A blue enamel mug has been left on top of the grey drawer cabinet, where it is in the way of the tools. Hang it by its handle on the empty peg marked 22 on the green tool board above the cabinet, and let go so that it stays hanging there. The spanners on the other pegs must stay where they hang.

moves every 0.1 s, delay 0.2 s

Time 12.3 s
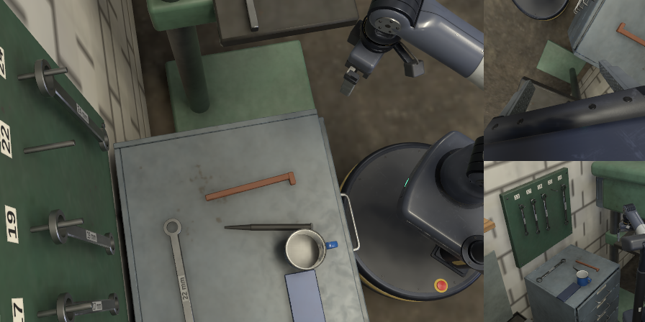C576 R558737353500600500444500417110e634704325

R501500500
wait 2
Re502494499
Re503490499
Re503489499
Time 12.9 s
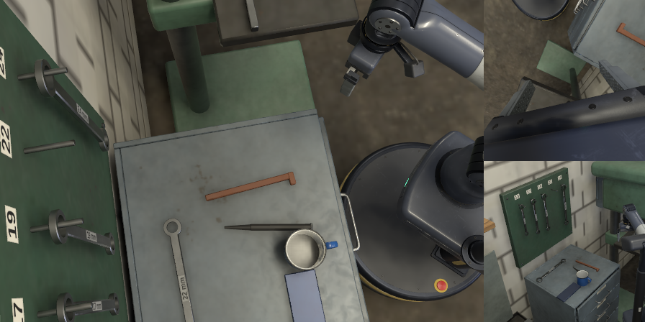C576 R558737353500600500444500417110e634703325

R500501501e503488499
Re503486499
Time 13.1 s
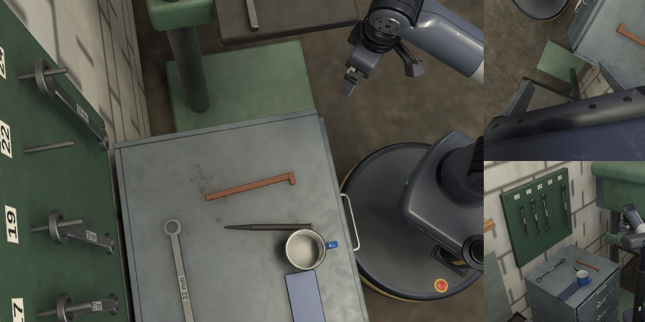C576 R558737353500600500444500417110e635700325

Re504484498
R501500500e504482498
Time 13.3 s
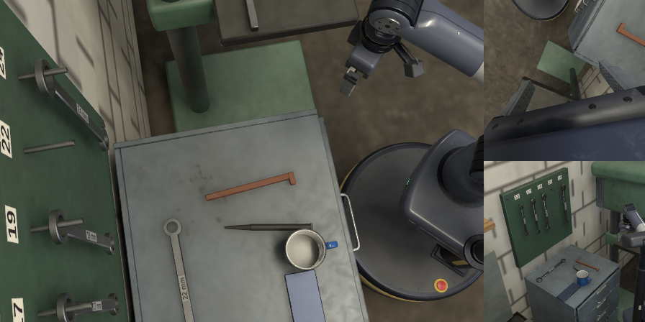C576 R558737353500600500444500417110e635697325

Re504481498
Re504480499
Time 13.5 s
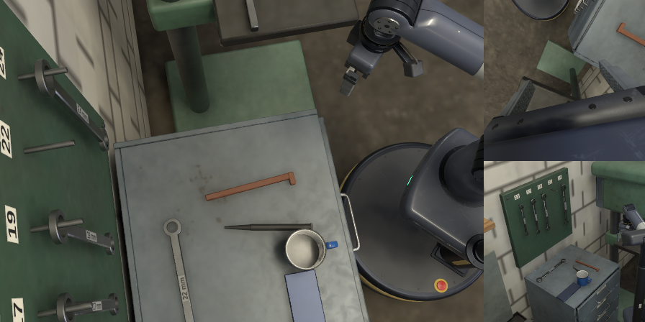C576 R558737353500600500444500417110e636693324

Re503479499
Re502479499
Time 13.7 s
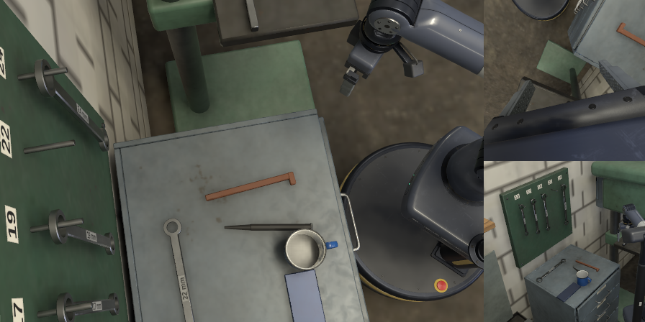C576 R558737353500600500444500417110e637689324

Re502479499
Re501479500
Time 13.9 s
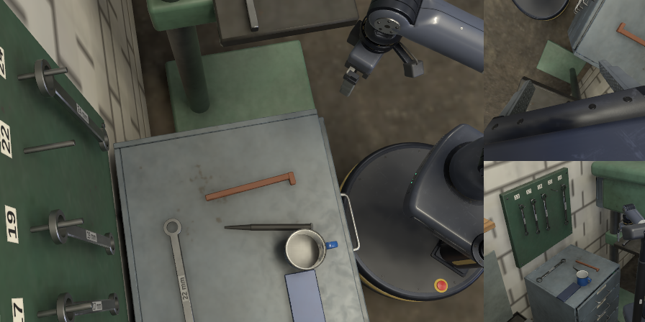C576 R558737353500600500444500417110e637684324

Re501480500
Re500480500
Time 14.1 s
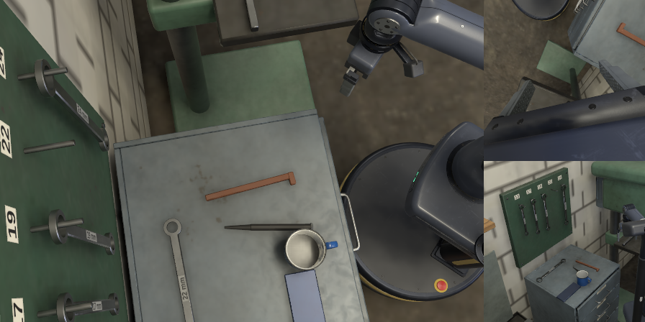C576 R558737353500600500444500417110e637679324

Re500480500
Re499480500
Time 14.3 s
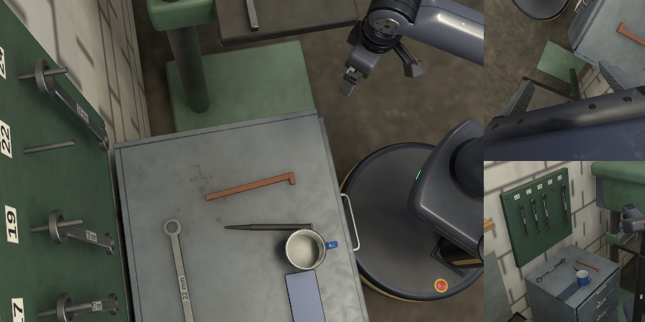C576 R558737353500600500444500417110e637675324

Re498480501
Re498480501
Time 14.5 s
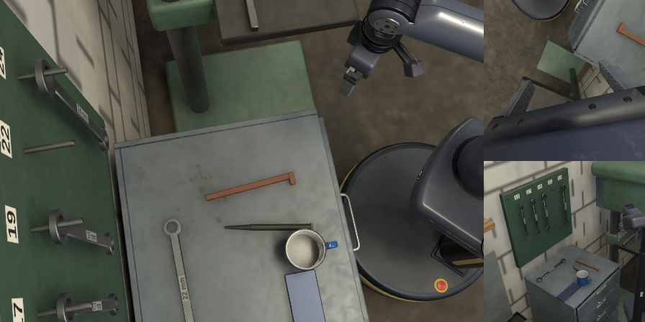C576 R558737353500600500444500417110e637671324

Re498482501
Re498485501
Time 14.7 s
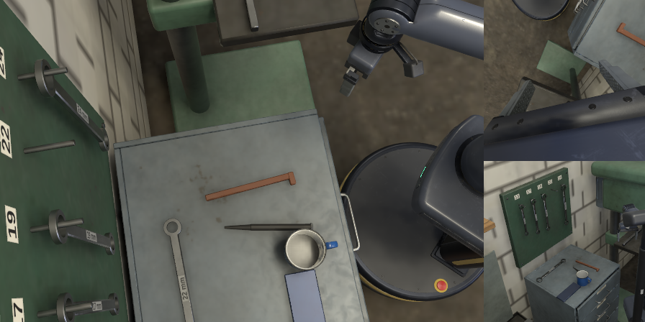C576 R558737353500600500444500417110e637666324

R501498501e498488501
Re499491500
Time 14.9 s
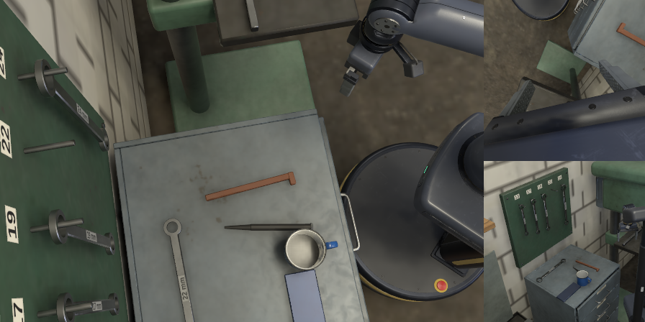C576 R558737353500600500444500417110e636663324

R501499500
Re499495500
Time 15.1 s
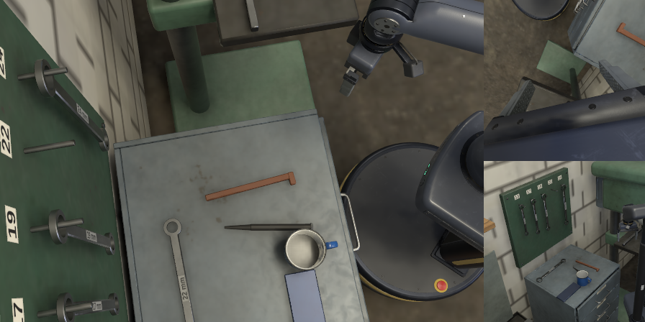C576 R558737353500600500444500417110e636661324

hold
hold
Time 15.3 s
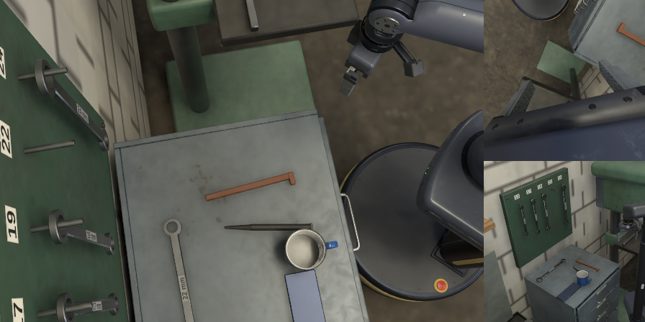C576 R558737353500600500444500417110e636660324

hold
hold
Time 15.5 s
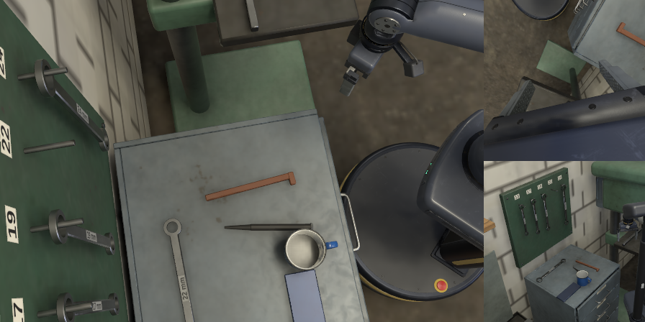C576 R558737353500600500444500417110e635659325

R490507484494502497500
R479514467488504493500
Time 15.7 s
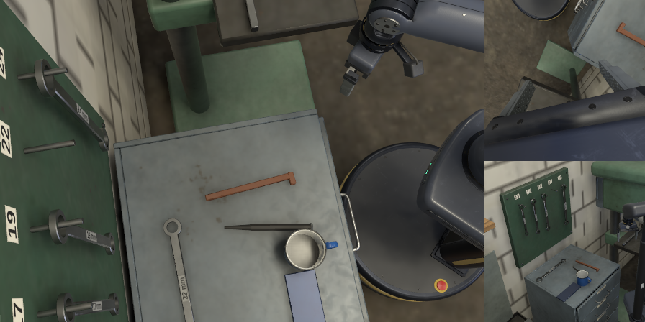C576 R558737353500600500444500417110e636659325

R474518460486505491500
R477517460486505491500
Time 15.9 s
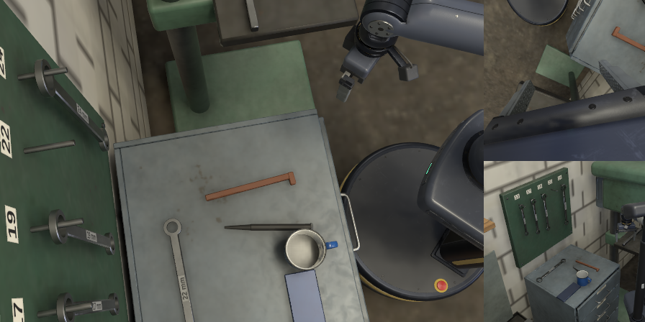C576 R552741344507599489440495420110e629661326

R480517460486505490500
R482516461487505490500
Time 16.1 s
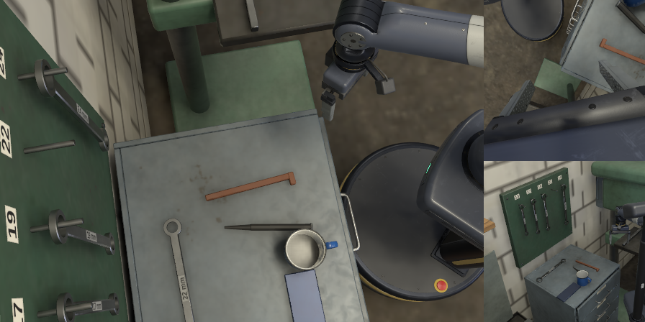C576 R548744337512597481438492422110e620663327

R483516460487505489500
R484516461487505489500
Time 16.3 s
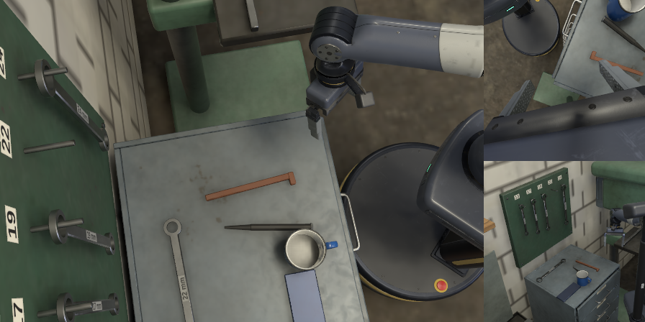C576 R544748328519594471434490426110e612666328

R485515462488504489500
R487515463488504488500
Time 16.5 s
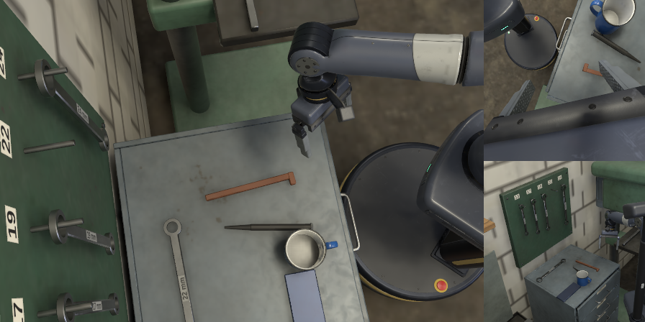C576 R541751319526588461430490429110e604670328

R488515462488504488500
R488515464488504488500
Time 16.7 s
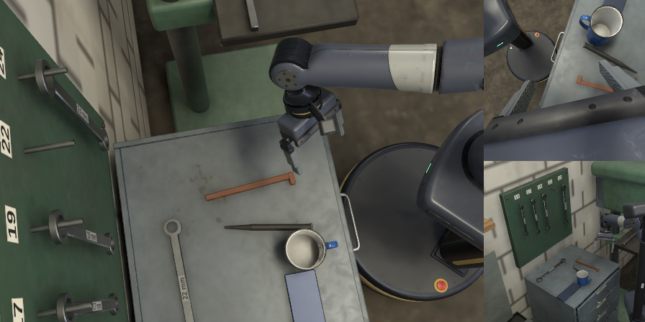C576 R538755311533582453427491432110e596675327

R489515465488504488500
R490515466488504487500
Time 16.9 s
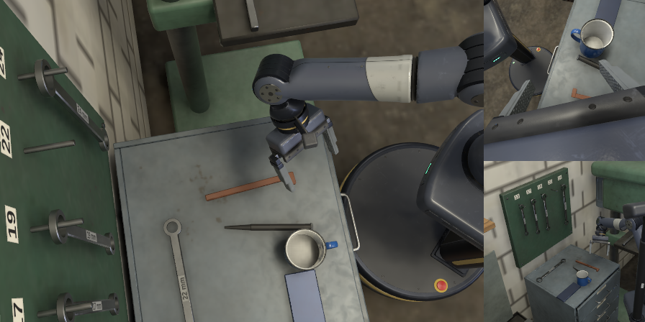C576 R535758302539574446425492435110e589680326

R491514468489503488500
R491514470489503488500
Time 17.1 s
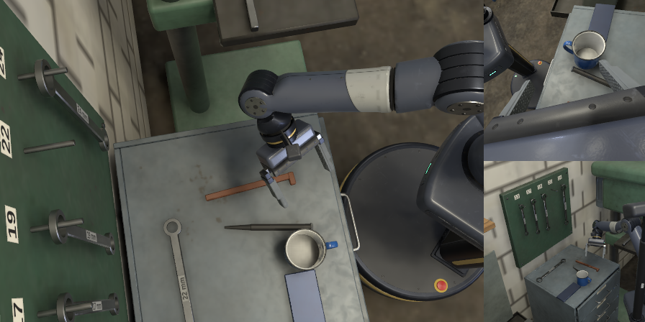C576 R532762295544565439422494437110e582686325

R492514471488504487500
R493514475489504488500
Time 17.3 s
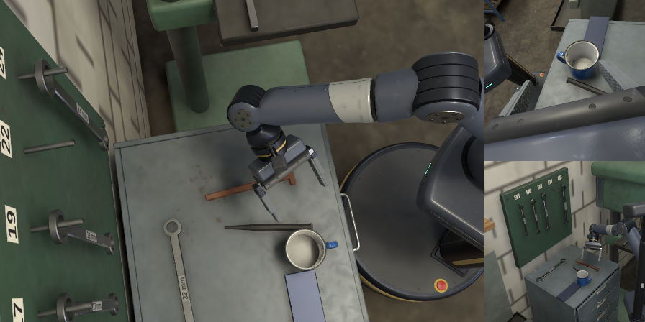C576 R530766286550553431420498440110e576693324

R496508486493502494500
hold
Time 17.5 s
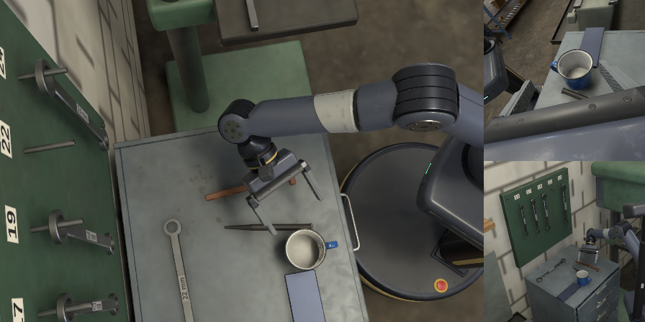C576 R528769281552543427418500442110e571699323

hold
hold
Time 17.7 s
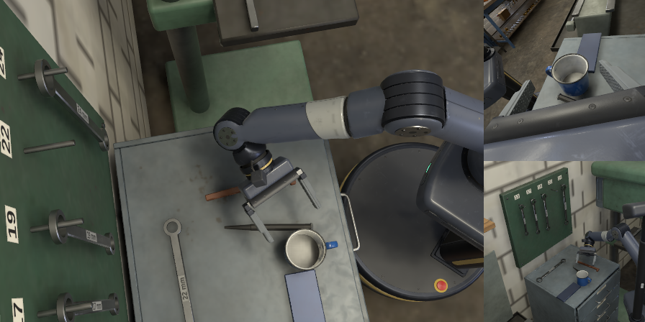C576 R528769281552542426418500442110e570701323

hold
R502499500
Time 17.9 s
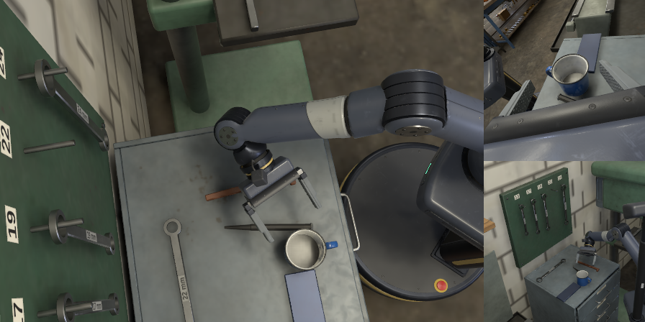C576 R528769281552542426418499442110e570701323

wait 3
R506513491499498499500
R510528481498496498500
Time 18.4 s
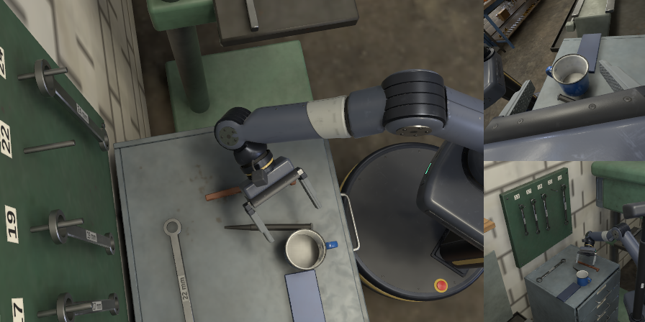C576 R528769281552542426418499442110e570701323

R511532478498495498500
R511529481498495498500
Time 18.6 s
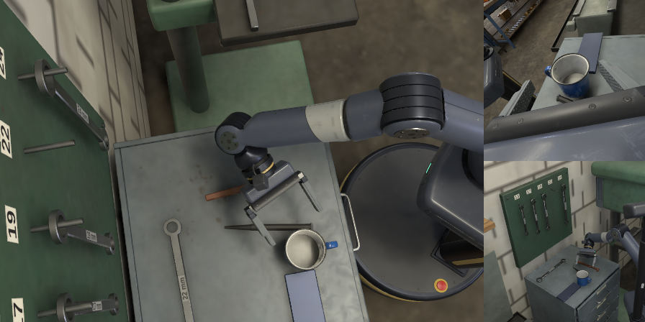C576 R530775277555540427420500440110e568704320

R510524486498496499500
R509520488499496499492
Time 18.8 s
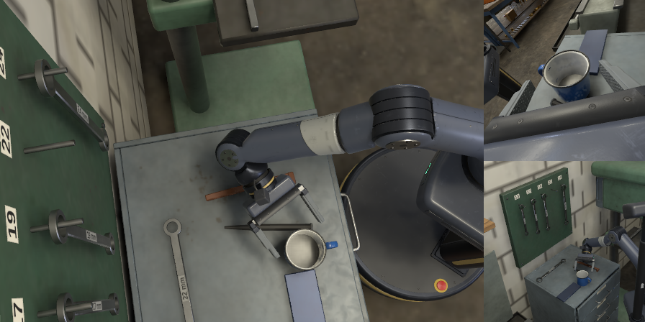C576 R532782272559538429423500437110e566709317

R509515490499497499500
R508511493499497499460
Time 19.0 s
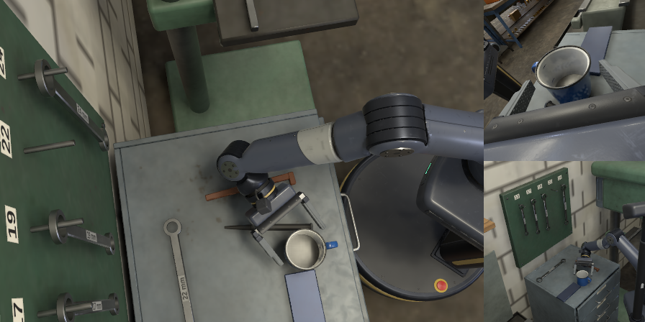C576 R534787270561537430424500434110e564712315

R505506497499498499460
R503503498500499500460
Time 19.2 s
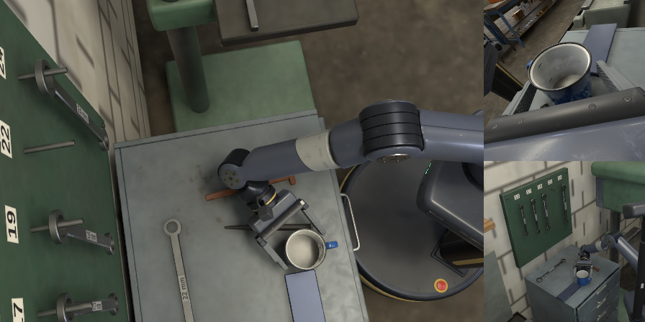C576 R535789268563536431426501433093e564714314

R502500499500500500460
R502500500500500500490
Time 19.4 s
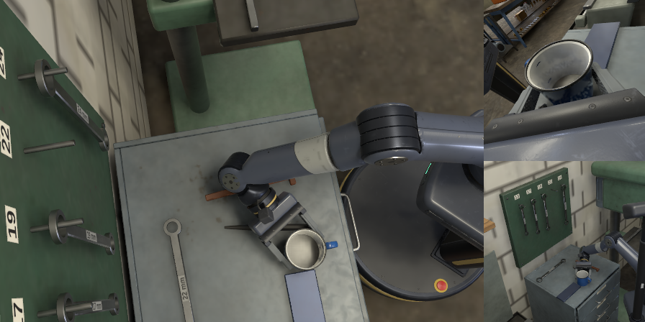C576 R536790267564536432427501432081e563715314

R501500500500500500490
R501500500500500500490
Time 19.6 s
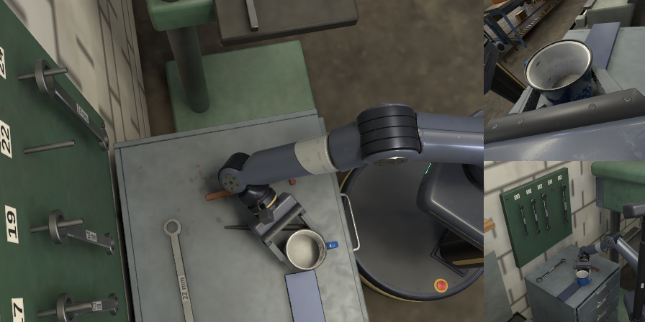C576 R536790267564535431427501432081e563715313

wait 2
R502488500
R501475499500501500500
R498462494497506496500
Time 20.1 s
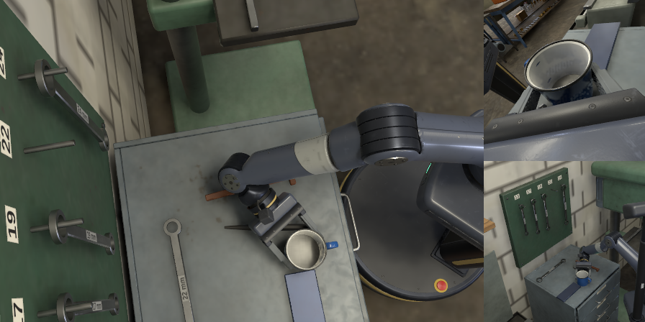C576 R536790267564535431427501432081e564714313

R494455489494510492500
R490452488493512490500
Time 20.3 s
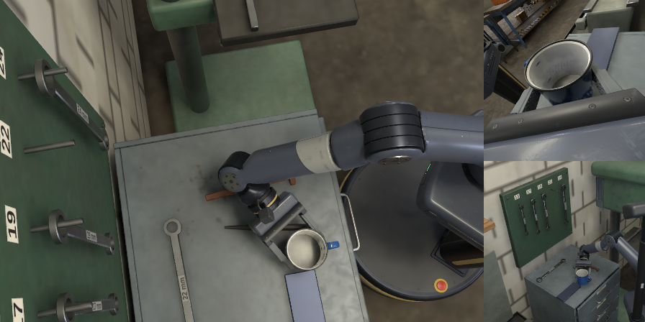C576 R536783267563535430425501433081e566709314

R488451489493513489500
R487451492493514489500
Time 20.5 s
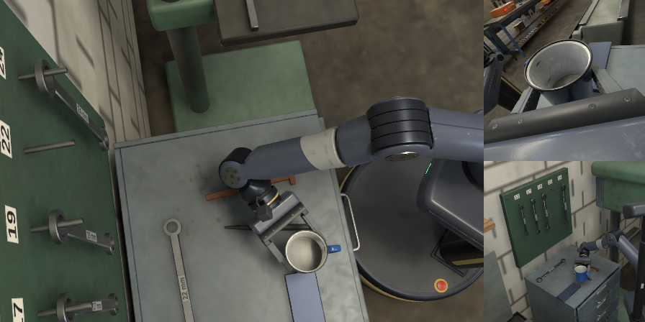C576 R534773264558527423420504440081e568706315

R485449494492514488500
R484450497492513489500
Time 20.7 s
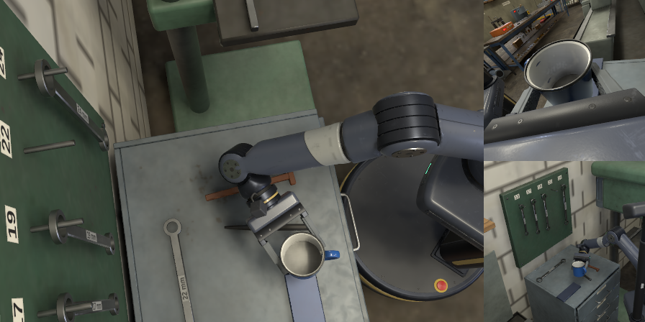C576 R531762261552518417415508448081e570702316

R482449498492514489500
R481450501493514489500
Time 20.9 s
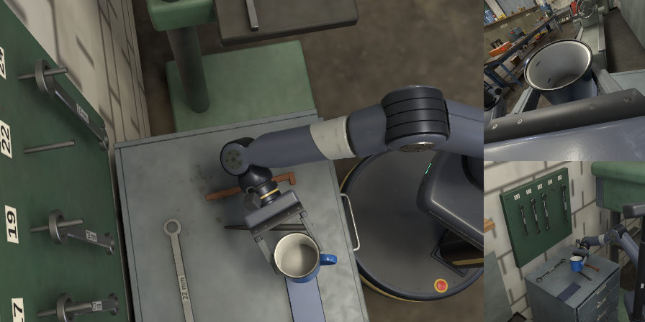C576 R527752260544509411411513457081e572698317

R480451503493513489500
R479451505492513489500
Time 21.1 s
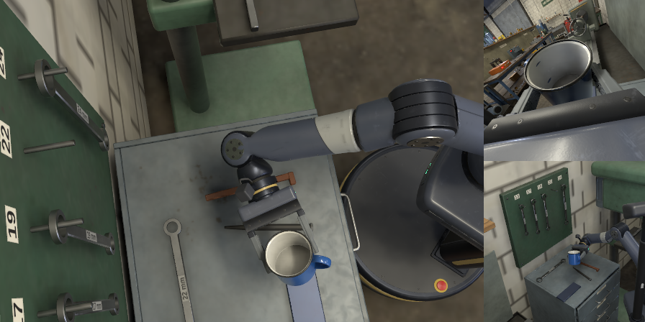C576 R522740260535501406408519466081e575694318

R477450507492514489500
R477452509493514490500
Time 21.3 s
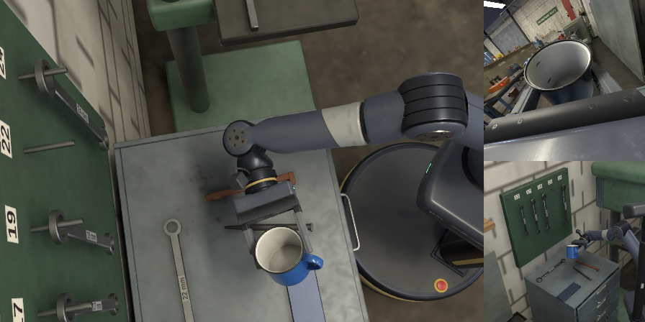C576 R517730261525493403407526474081e577691319

R476453511493513490500
R475454513493513489500
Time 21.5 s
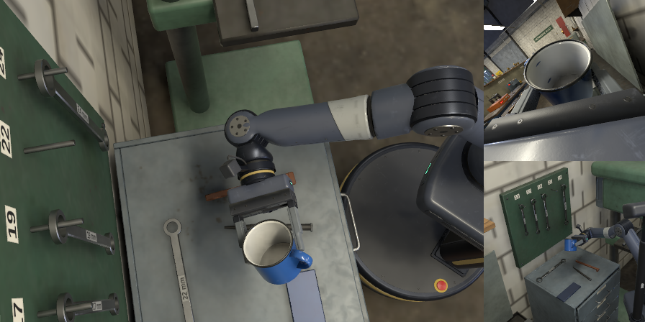C576 R512719262514486402407532482081e580688321

R475457515493514489500
R474457517492514489500
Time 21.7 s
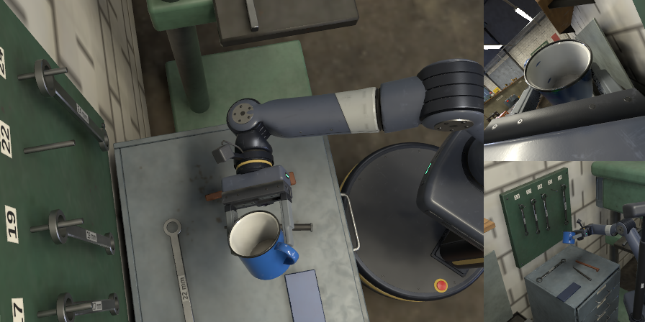C576 R506709265503481402408539489081e582686322

R474460518493514489500
R474463519493514489500
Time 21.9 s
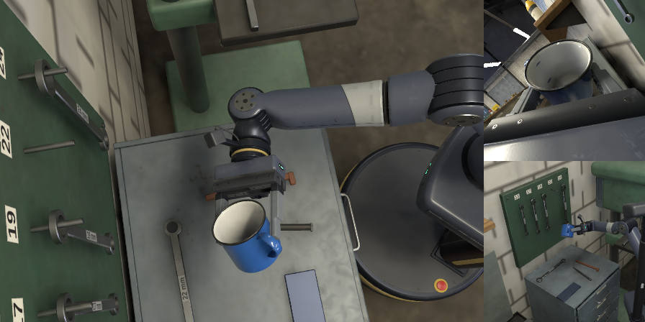C576 R500700268491476403412547497081e585683323

R474464521493514489500
R474469522493514490500
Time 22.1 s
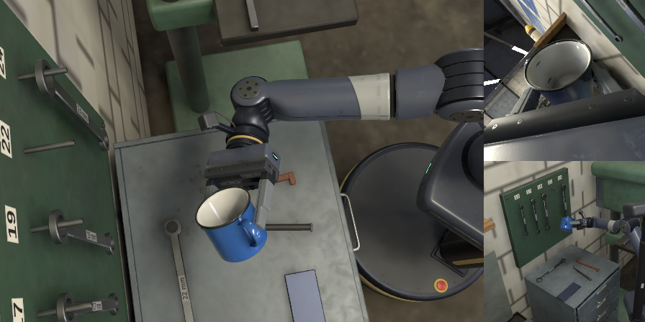C576 R494691272479472406416554503081e587681324

R473470524493514489500
R474475524493514489500
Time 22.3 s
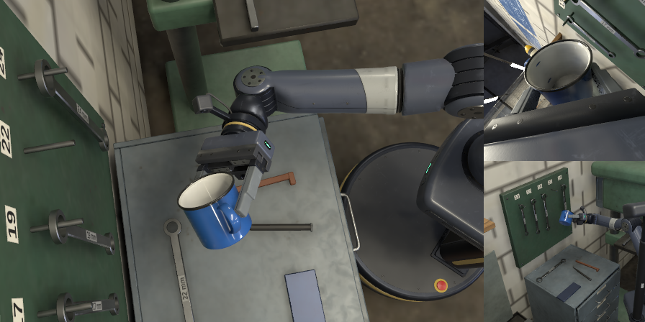C576 R487684277467469411422561508081e589680324

R475478524493514489500
R476483524493514490500
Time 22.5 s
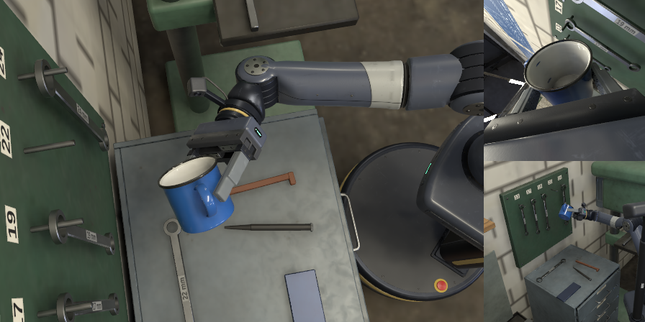C576 R481678282455468416428569512081e591678325

R476485526493514490500
R476490526493514489500
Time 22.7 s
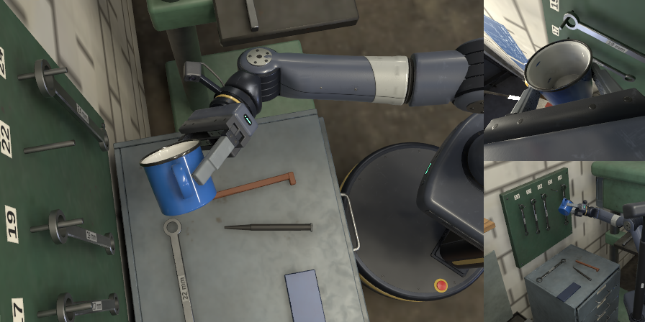C576 R475673287444468423436575515081e592678325

R479494524494513489500
R489497514497508494500
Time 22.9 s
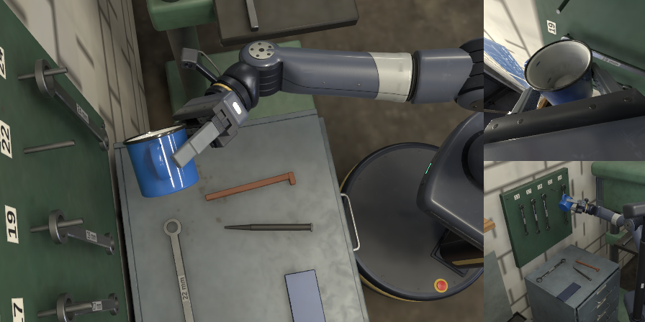C576 R469671293434469431444581517081e592677326

hold
R501499501500501500500
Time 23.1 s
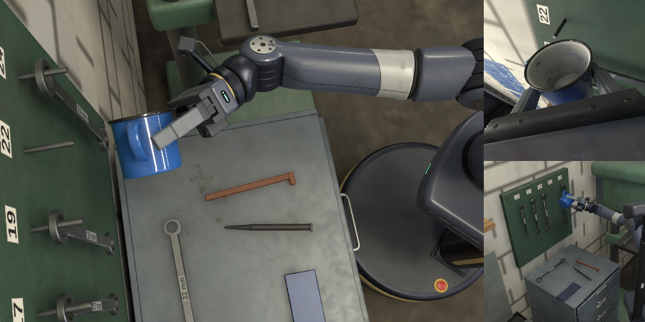C576 R465670297427472438452586518081e592677326

hold
R500499499
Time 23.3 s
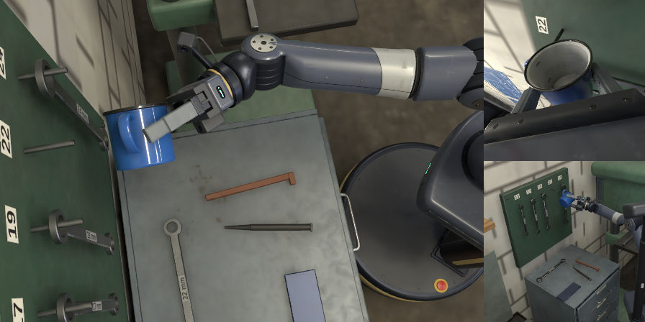C576 R465670298426472439452586519081e592677326

R487501496500501499500
R473502493499501499500
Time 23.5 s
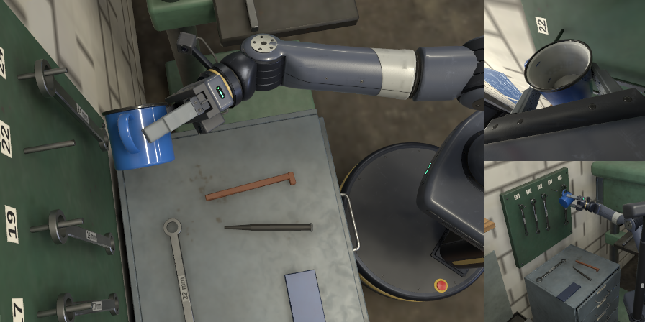C576 R464670298425472440453586519081e592677325

R470502493
R474500495
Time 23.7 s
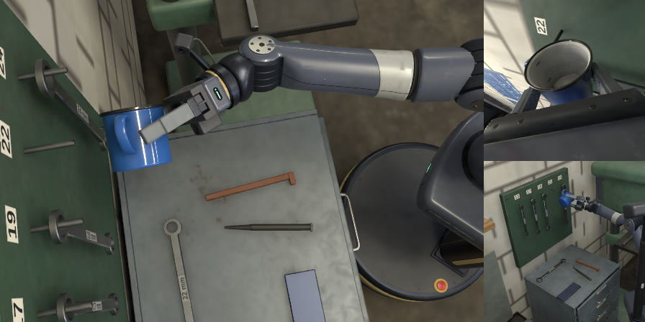C576 R460670296425473440454586519081e587682325

R478499497500501500500
R480499497
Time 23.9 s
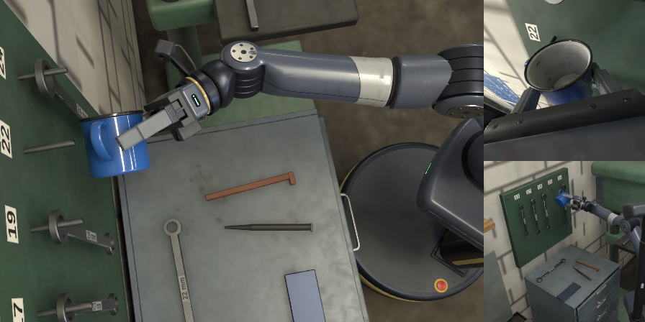C576 R453671295425473440454587519081e581687325

R484500498
R488502499
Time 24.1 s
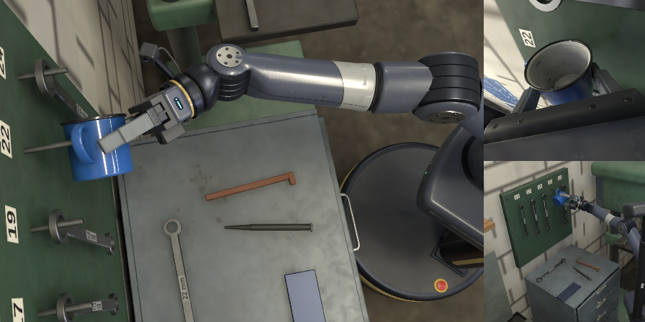C576 R448671294424473441454587519081e576693324

R492503499
R495503499
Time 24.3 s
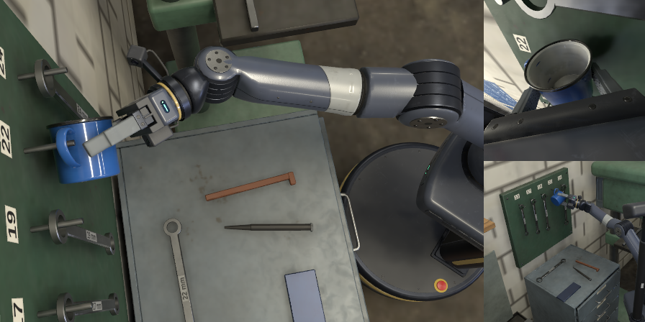C576 R444672293424473441454587519081e572698324

R498501500
R501500500
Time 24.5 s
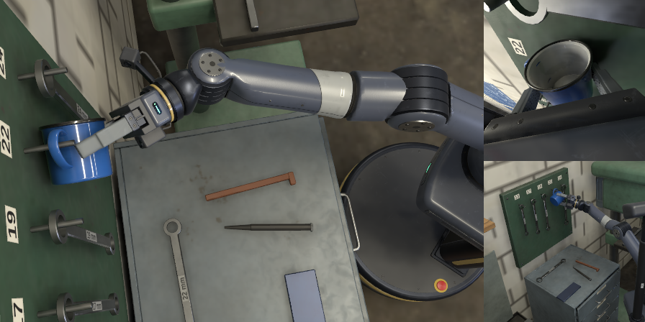C576 R442673293424473441454587519081e570701324

hold
hold
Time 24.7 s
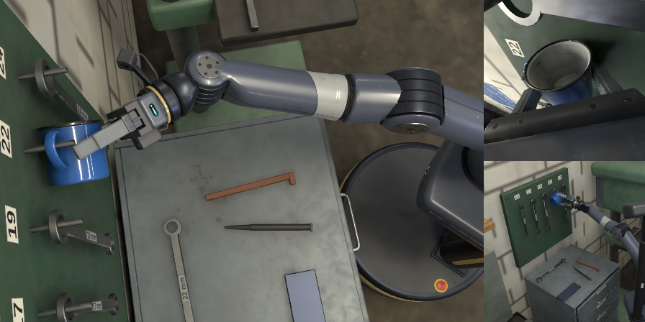C576 R441673293424473441454587519081e570702324

R502499500500499500524
hold
hold
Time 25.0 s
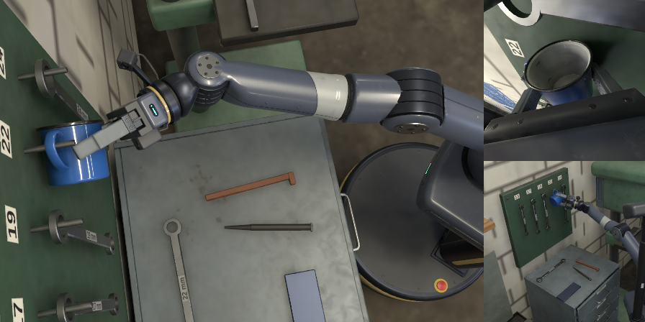C576 R441673293424473441454587519081e570702324

hold
hold
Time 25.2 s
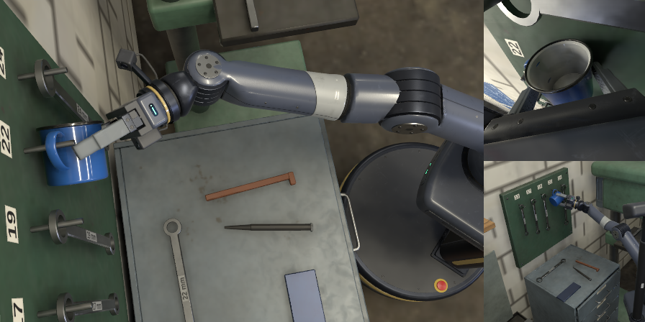C576 R441673293424473440454587519097e569702324

hold
R504500502
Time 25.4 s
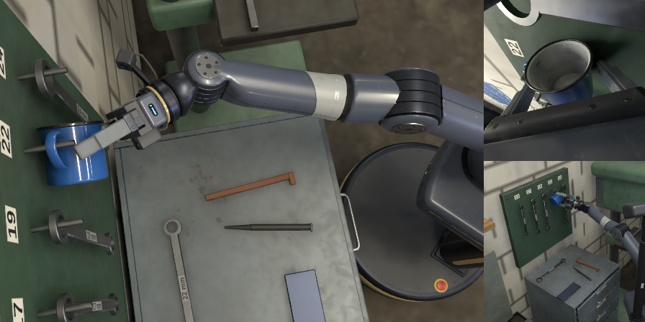C576 R441673293424473440454587519105e569702324

R514503510
R526506519
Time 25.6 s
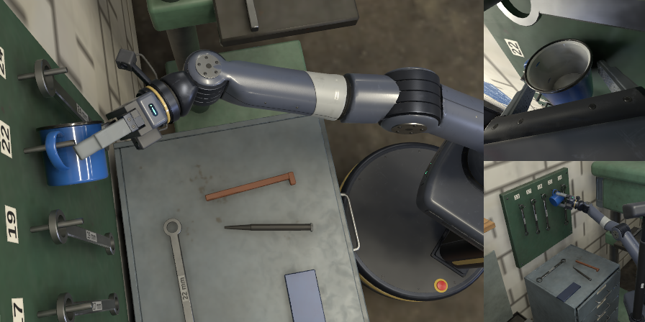C576 R441673293425473440454587519105e570702324

R536509526
R540512528
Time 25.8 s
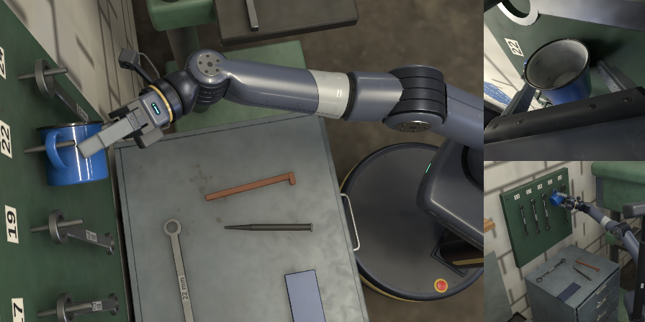C576 R445675296424473440454587519105e576693326

R541513531
R539513529
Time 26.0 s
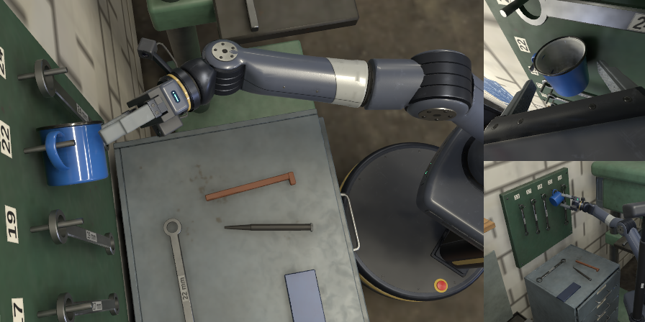C576 R453677302424473441454587519105e583685328

R525508517
R509502505
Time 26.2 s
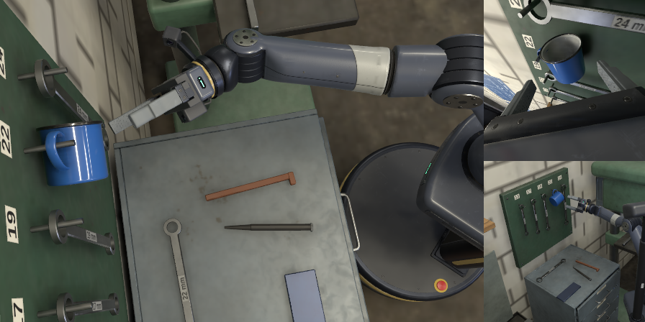C576 R463681310424473441454587519105e590680331

hold
hold
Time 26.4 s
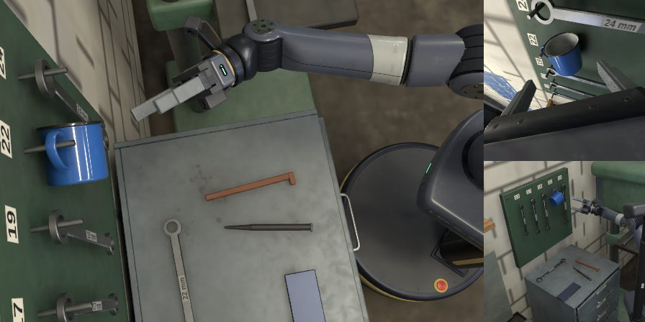C576 R465681311424473441454587519105e591679331

hold
hold
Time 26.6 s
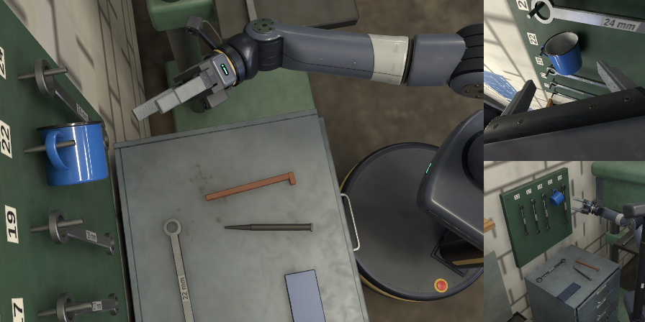C576 R465682311424473440454587519105e591679331

hold
hold
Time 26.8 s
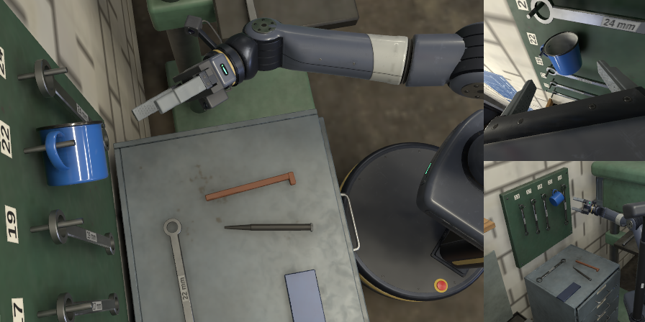C576 R465682311424473440454587519105e591679331

hold
hold
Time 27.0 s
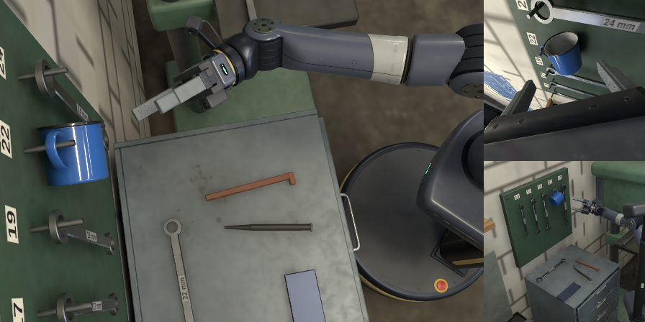C576 R465682311424473440454587519105e591679331

hold
hold
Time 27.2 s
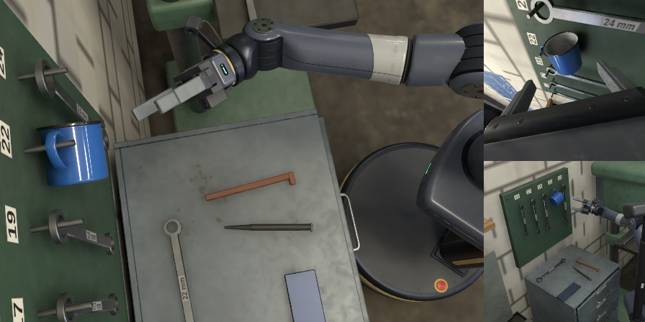C576 R465682311424473440454587519105e591679331

hold
hold
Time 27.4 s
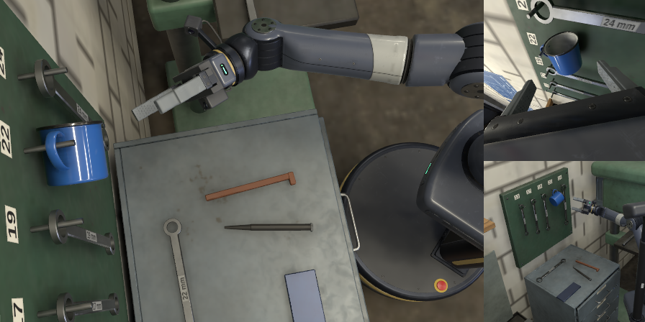C576 R465682311424473440454587519105e591679331

done
